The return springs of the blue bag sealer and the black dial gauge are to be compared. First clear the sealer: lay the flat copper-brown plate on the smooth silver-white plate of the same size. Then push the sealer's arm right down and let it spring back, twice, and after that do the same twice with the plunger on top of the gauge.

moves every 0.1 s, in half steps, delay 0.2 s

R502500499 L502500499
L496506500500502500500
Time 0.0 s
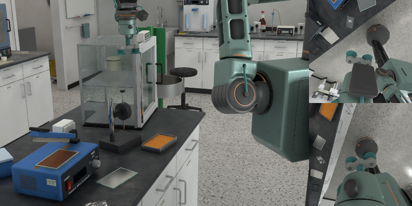C517 R572569630500600500593500536040e642505609 L482553559500600499593500537040e556493552

L485518504500504500500
R498500501 L469536509500508500500
L454556513500514500500
L442570516500518500500
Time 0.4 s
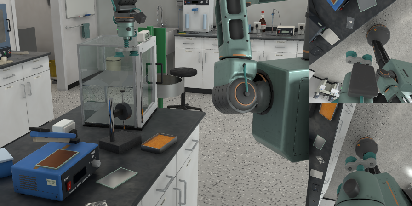C517 R572569630500600500593500536040e642505609 L480555559500600500594500535040e554493553

L437578516500520500500
L435578517501520502500
L435578517501520502500
L437578516501520502500
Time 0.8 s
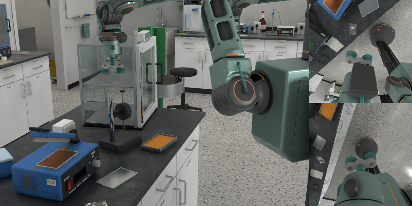C517 R572569630500600500593500536040e642505609 L467571563501600499598499522040e541499561

L435578517501518502500
L436578519501518502500
L436580519501520502500
L436580519501520502500
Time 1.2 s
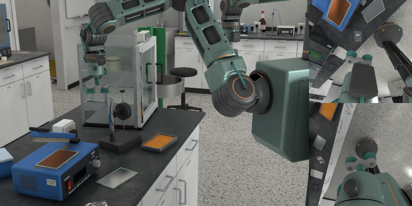C517 R572569630500600500593500536040e642505609 L453588567500600499600500507040e525508567

L437580516501520502500
L439582515503518501500
L444584517503518501500
L448588516501520502500
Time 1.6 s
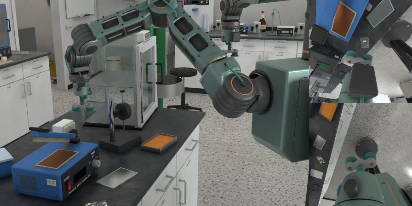C517 R572569630500600500593500536040e642505609 L439605570500600499600500492040e509520569

L452588514501520502500
L458588514501520502500
L464586513501520502500
L473570509501516502500
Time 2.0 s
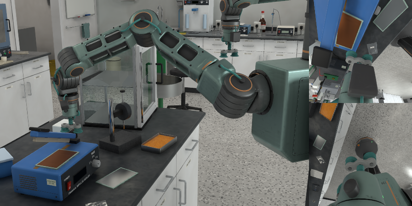C517 R572569630500600500593500536040e642505609 L428625574501600500598499478040e495535569

L485550506503512501500
L494526502
L498508501501502502500
hold
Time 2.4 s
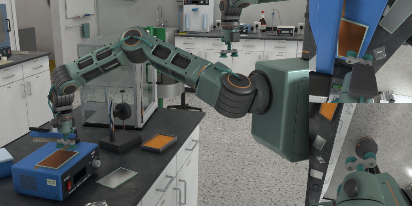C517 R572569630500600500593500536040e642505609 L423639575501600500595500467040e488548569

hold
L500500500
L498512501
L494524502
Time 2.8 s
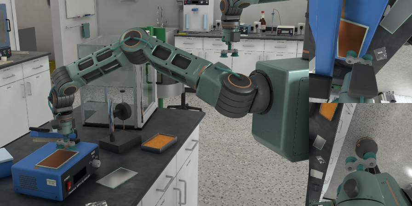C517 R572569630500600500593500536040e642505609 L423639575500600500594500467040e488549569

L493536505
L493544505
L495538504
L498526501
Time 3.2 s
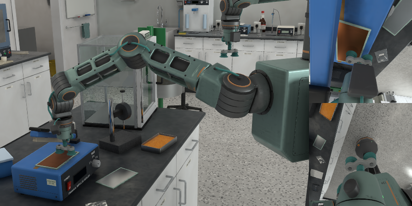C517 R572569630500600500593500536040e642505609 L422645576500600500594500467040e486553569

L500520500
L501516502
hold
L500504500
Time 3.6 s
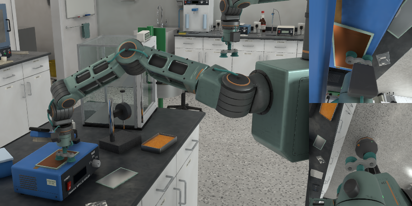C517 R572569630500600500593500536040e642505609 L421651576500600500594500467040e484558568

R500500500 L500502500500500500460
hold
hold
hold
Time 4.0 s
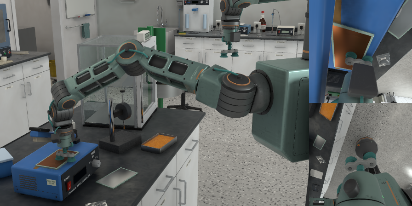C517 R572569630500600500593500536040e642505609 L421651577500600501594500467040e484558568

hold
hold
hold
hold
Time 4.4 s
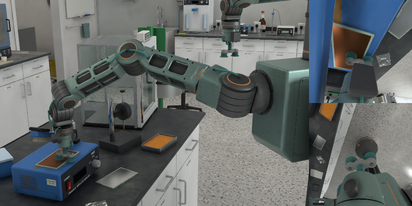C517 R572569630500600500593500536040e642505609 L421651577499600501594501467000e484558569

L502488499
L506474498498500496500
L523464492
L542462486e531464526
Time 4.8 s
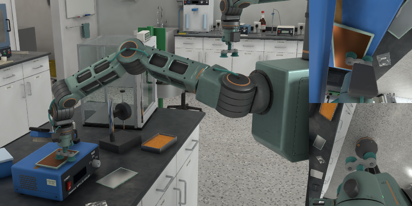C517 R572569630500600500593500536040e642505609 L421650577498600501594502467000e485557569

L569470488498504496500
L590482492498506496500
L600490499498508496500
L602496504498510494500
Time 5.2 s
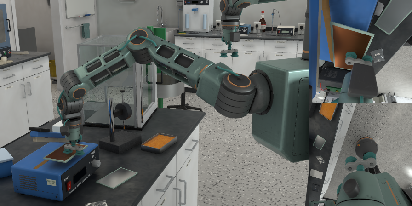C517 R572569630500600500593500536040e642505609 L432643574498600501594502466000e492550575

L602504510498512494500
L599512518498512496500
L590526531498512496500
L575542544498514496500
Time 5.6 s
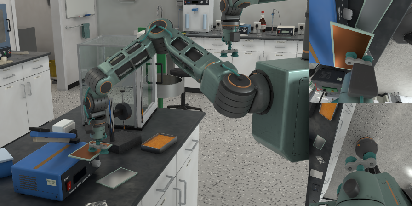C517 R572569630500600500593500536040e642505609 L454643575498600501591502459000e508544587

L552558556498514496500
L533570557498512496500
L521574550498510496500
L514572538498510496500
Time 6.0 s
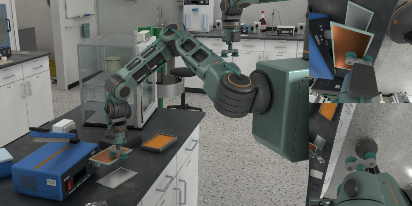C517 R572569630500600500593500536040e642505609 L468654586499600501586502450000e520548596

L508556523499508498500
L504538509e496534506
L503518503499502498500e497522503
L502504499
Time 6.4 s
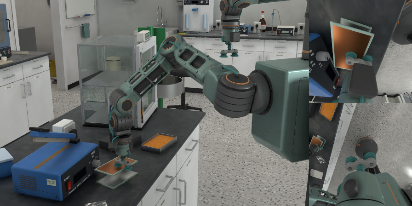C517 R572569630500600500593500536040e642505609 L471668593499600501583501444000e520559600

L499498498498500496500
hold
L500500500498500494500
L502510499
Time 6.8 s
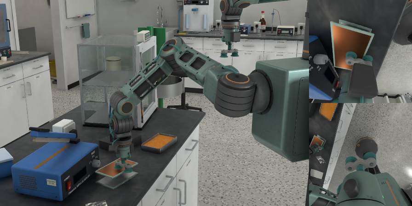C517 R572569630500600500593500536040e642505609 L471669593499600501583501444000e520562601

L501520497
L501530497
L501532497
L501528497
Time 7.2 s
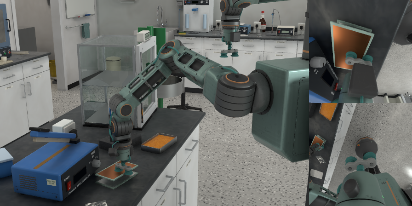C517 R572569630500600500593500536040e642505609 L471673593500600501583500444000e519563600

L500520500
L500514500
L500512500498500501530
L502508499
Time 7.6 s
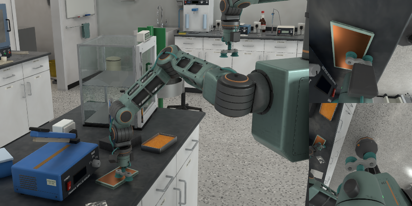C517 R572569630500600500593500536040e642505609 L471678592500600501583500444000e518568600

hold
hold
L500504500499500498500
L500502500
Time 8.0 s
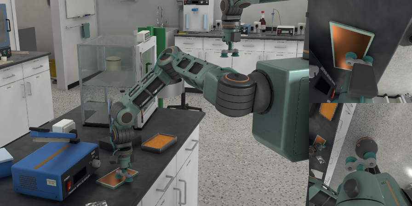C517 R572569630500600500593500536040e642505609 L471679592499600500583501444040e518569601

hold
hold
hold
L500486500
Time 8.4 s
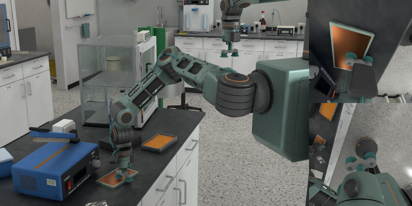C517 R572569630500600500593500536040e642505609 L471679592500600500583500444040e518569600

L498464501
L490436502500498500500
L480412504500496500500
L467400510500494500500
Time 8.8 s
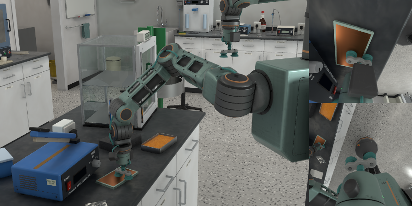C517 R572569630500600500593500536040e642505609 L470674593500600500583500444040e518566600

L455400513499492498500
L446404512499492498500
L443406509500490500500e478450468
L436410499500488500500e472458464
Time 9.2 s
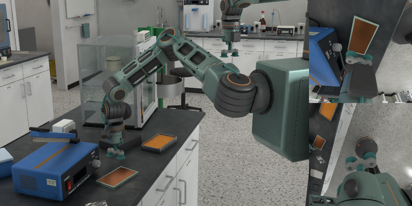C517 R572569630500600500593500536040e642505609 L463653595500600500586500448040e518552597

L431414491500490500500
L426422480500490500500
L419430469500490500500
L416438462500490500500
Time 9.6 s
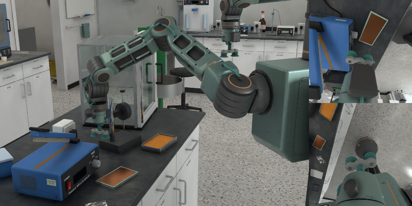C517 R572569630500600500593500536040e642505609 L448634594500600500589500455040e511542589

L415442458500492500500
L415446454500492500500
L416450451500492500500
L418454450501494502500
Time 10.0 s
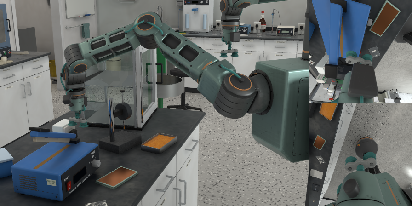C517 R572569630500600500593500536040e642505609 L430620586500600500592500461040e498538575

L420460452501494502500
L440472463
L461482475500496500500
L483490490
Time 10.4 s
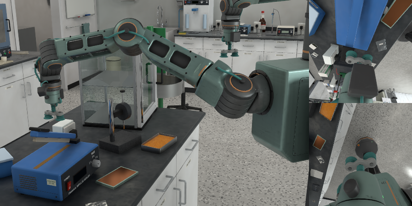C517 R572569630500600500593500536040e642505609 L413611575500600500594500466040e484540556

hold
L503498501501500502500
hold
L500500500
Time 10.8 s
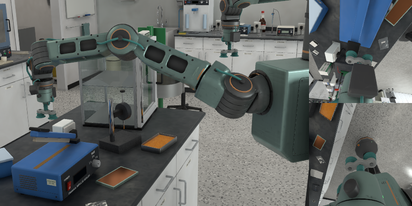C517 R572569630500600500593500536040e642505609 L409609573500600500595500467040e480543549

L498502501
L498514496
L499528492
L497542488
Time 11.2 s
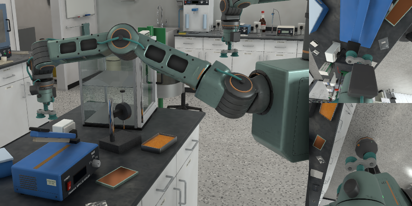C517 R572569630500600500593500536040e642505609 L409610573500600500595500467040e480543550

L495554483
L492566477
L493574475
L493580473
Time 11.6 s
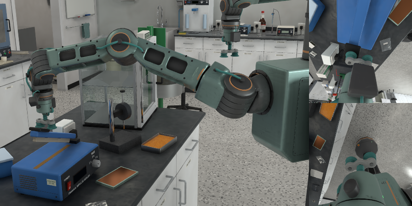C517 R572569630500600500593500536040e642505609 L408620570500600500594500467040e479547551

L493588473
L494580481
R493500499 L496568486
L499564492
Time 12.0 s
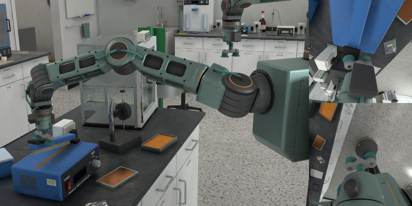C517 R573569630500600500593501536040e642505609 L407633567499600500594501467040e477555551

L499564494
L500564496
L501558497
R492502501 L502546499
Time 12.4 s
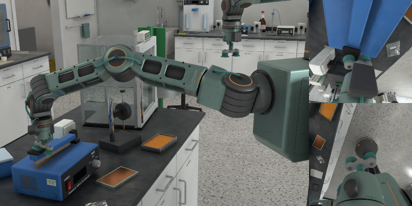C517 R573569630499600500593501536040e642505609 L406640565498600501595502467040e475560551

R493502503 L503536503
hold
hold
L504522505
L504506505
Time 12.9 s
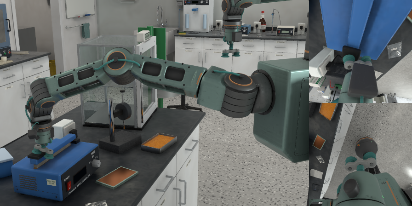C517 R573569630499600500593501536040e642505609 L406643565498600501595503468040e475562551

R491502504 L504480505
L505458507
L505444511
L506436515
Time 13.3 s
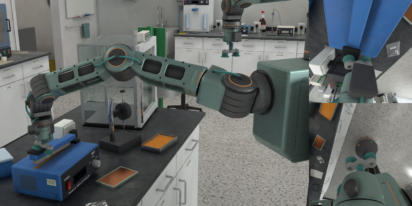C517 R573569630500600500593500536040e642505609 L407637566498600502594502467040e476558552

L506436513
L503440507
L501454502
L500466504
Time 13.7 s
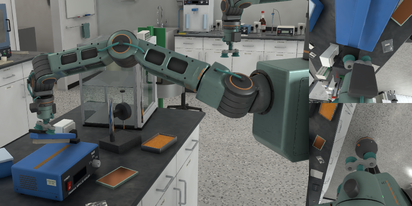C517 R573569631500600500593500536040e642505609 L409621570498600500594502467040e479548552

L502480506
L506492508
L504512505
L499532498
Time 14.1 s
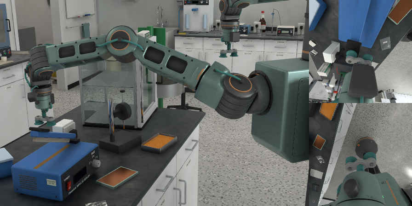C517 R571569630500600500593500536040e642505609 L408614570500600500595500468040e480544550

L494556485
L491570478
L491580473
L493590473
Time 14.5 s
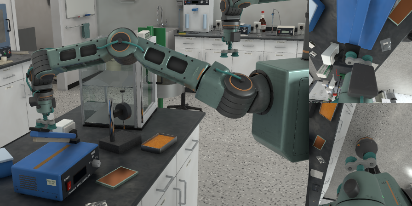C517 R572569630500600500593500536040e642505609 L408620570500600500594500467040e479547551

L492586477
R493500499 L495576485
L498568490
L499566494
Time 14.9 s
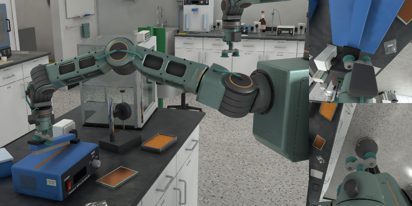C517 R573569630500600500593500536040e642505609 L407633566499600500594501467040e476555551

R492502501 L501564497
L501562497
L502550499
L503538503
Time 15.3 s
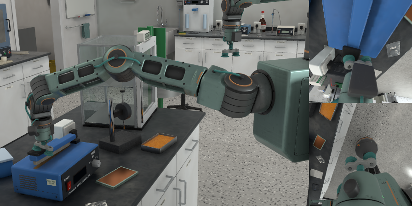C517 R573569630499600500593501536040e642505609 L406641565498600501595502468040e475561551

hold
hold
L502520506
L502498506
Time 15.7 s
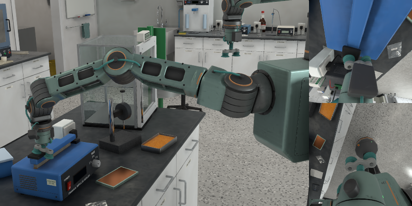C517 R573569629499600500593500536040e642505609 L406643565498600502595503468040e475562551

R492502506 L504468509
L504444509
L506428515
L505420517
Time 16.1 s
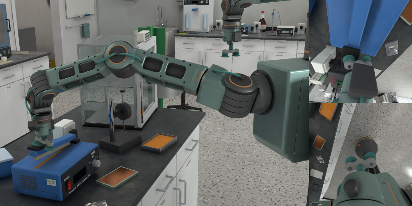C517 R573569630500600500593500536040e642505609 L407634566498600501594502467040e476557551

L506414513
L506412513
L520422541506492498500
L538444573511486500500
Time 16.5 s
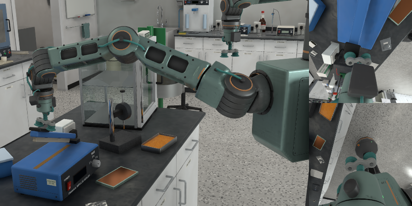C517 R572569631500600500593500536040e642505609 L409615570499600500595501467040e480546551

L551468598513482501500
L553486603512482502500
L552498600513480501500
L547502595513480501500
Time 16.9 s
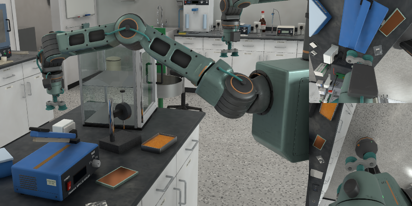C517 R572569630500600500593500536040e642505609 L417604586499600508597503478040e485536554

L547500595513480501500
L550500596513480501500e536492543
L553500597513480501500e536494543
L553500597513480501500
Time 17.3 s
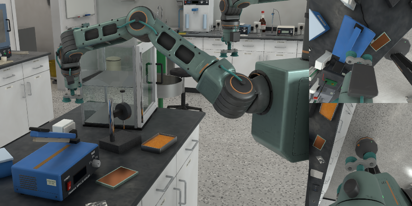C517 R572569630500600500593500536040e642505609 L427605607496599517600505493040e494531564

L550500596515480500500
L547500595515482500500
L549500594513482501500
L550498596513480501500
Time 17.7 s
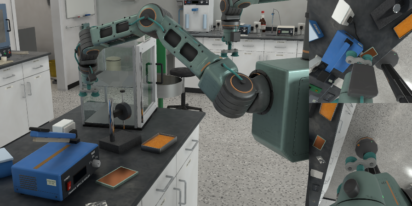C517 R572569630500600500593500536040e642505609 L438605629492596526599506509040e502530573

L551498598514480503500
L551500598514480503500
L551500598513480501500
L550498596513480501500
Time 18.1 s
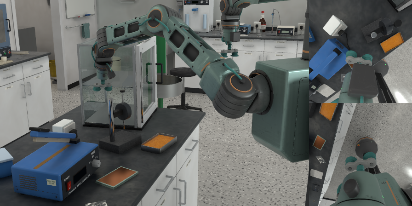C517 R572569630500600500593500536040e642505609 L449605650487593533597505524040e509531581

L550500596514480503500
L550500596514480503500
L548500591513482501500
L544498583513484501500
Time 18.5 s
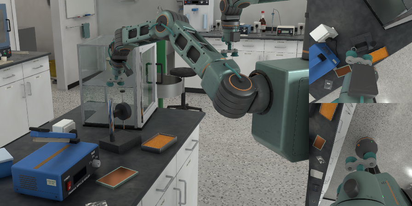C517 R572569630500600500593500536040e642505609 L460605671480590540592503539040e516536589

L532500565510488502500
L520500541507492501500
L511500519
hold
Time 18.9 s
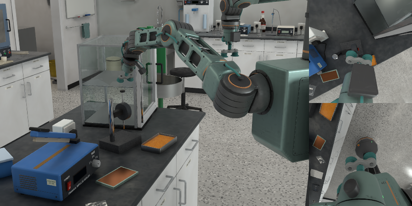C517 R572569630500600500593500536040e642505609 L468605687475586544587501549040e521544596

hold
hold
L496516502
L495534504
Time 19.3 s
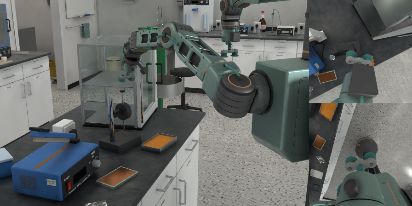C517 R572569630500600500593500536040e642505609 L469605688474586545587500550040e522546597

L493550505
L493558505500498500500
L495558504
L496554506
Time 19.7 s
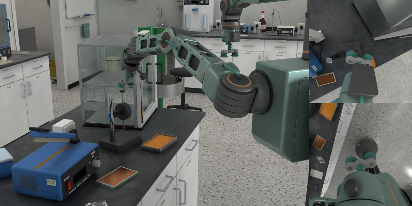C517 R572569630500600500593500536040e642505609 L468613689474586545587500550040e520550598

L497554503
L498556501
L499552498
L499544498
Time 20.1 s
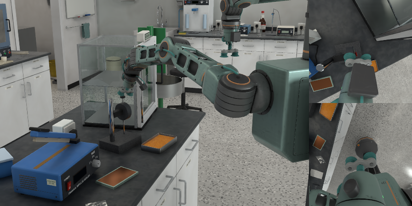C517 R572569630500600500593500536040e642505609 L468624690474586545586500550040e519559599

L501542497
hold
hold
hold
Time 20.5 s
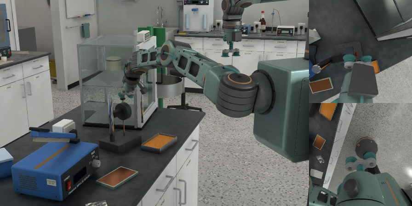C517 R573569629499600500593500536040e642505609 L468626690472585544587502550040e519563600

L494530502
L494516502
L495490504
L494462502
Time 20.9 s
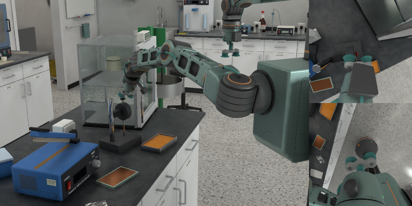C517 R573569630500600500593500536040e642505609 L468626690472586544587502550040e519562600

L499438498
L505432491
L508444492
L503466497
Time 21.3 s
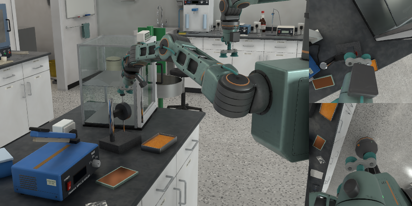C517 R572569630500600500593500536040e642505609 L468618690474586544586500550040e520556599

L498484501
L498498501
L498512501
L501522502
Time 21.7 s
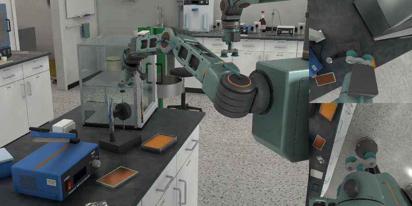C517 R572569630500600500593500536040e642505609 L468611689474586545586500550040e520550598

L499534503
L496540506
L496546506
L497546503
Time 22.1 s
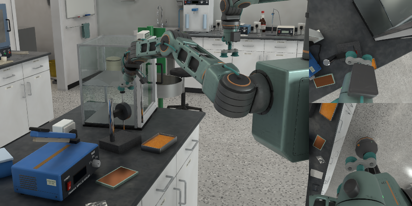C517 R572569630500600500593500536040e642505609 L468616689474586545586500550040e520553598

L500546500
L499546498
L499542498
L501538497
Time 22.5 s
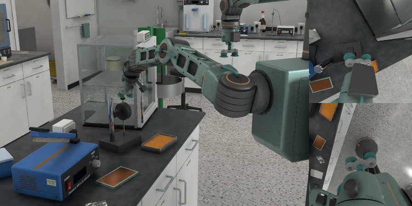C517 R572569630500600500593500536040e642505609 L468626690474586545586500550040e519560600

L499542498
hold
hold
hold
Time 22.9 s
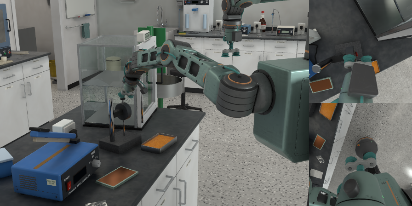C517 R573569629499600500593500536040e642505609 L468626689472585544587502550040e519562600

L495526504
L495506504
L495470504
L496432502
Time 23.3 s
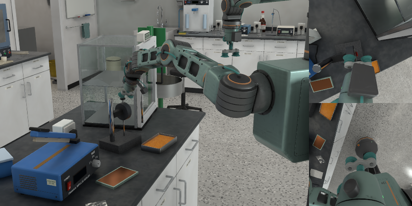C517 R573569630500600500593500536040e642505609 L468626690473586543587502550040e519562600

L502402495
L510396487
L520404470
L529420451e545394472
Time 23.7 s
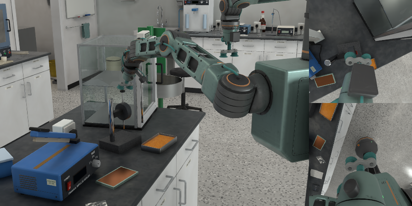C517 R572569630500600500593500536040e642505609 L468611689474586544586500550040e520553598

L536436437e557394467
L538452431e555410466
L531468445
L521480463
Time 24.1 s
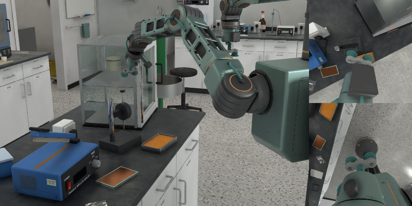C517 R572569630500600500593500536040e642505609 L474595678474585545586500550040e528532592

L508492483
hold
hold
L500500500
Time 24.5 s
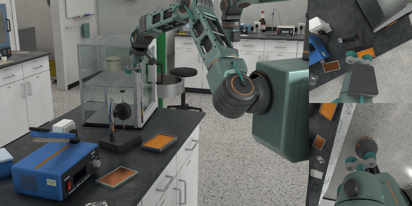C517 R572569630500600500593500536040e642505609 L478592671474585545586500550040e535522587

hold
hold
hold
hold
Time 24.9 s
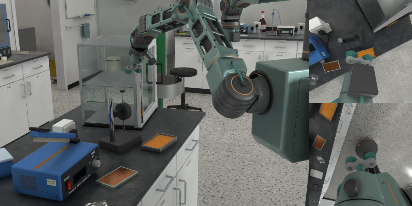C517 R572569630500600500593500536040e642505609 L478592671474586545586500550040e535522587

hold
hold
hold
hold
hold
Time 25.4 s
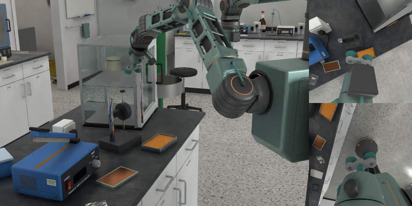C517 R572569630500600500593500536040e642505609 L477592671474586545586500550040e535522587

hold
hold
hold
hold
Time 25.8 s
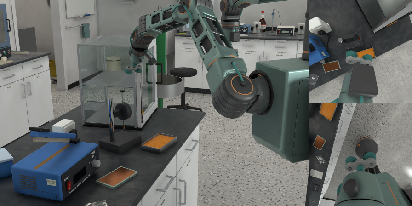C517 R572569630500600500593500536040e642505609 L478592671474586545586500550040e535522587

hold
hold
hold
hold
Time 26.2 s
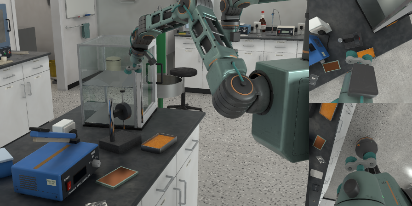C517 R572569630500600500593500536040e642505609 L478592671474586545586500550040e535522587

done
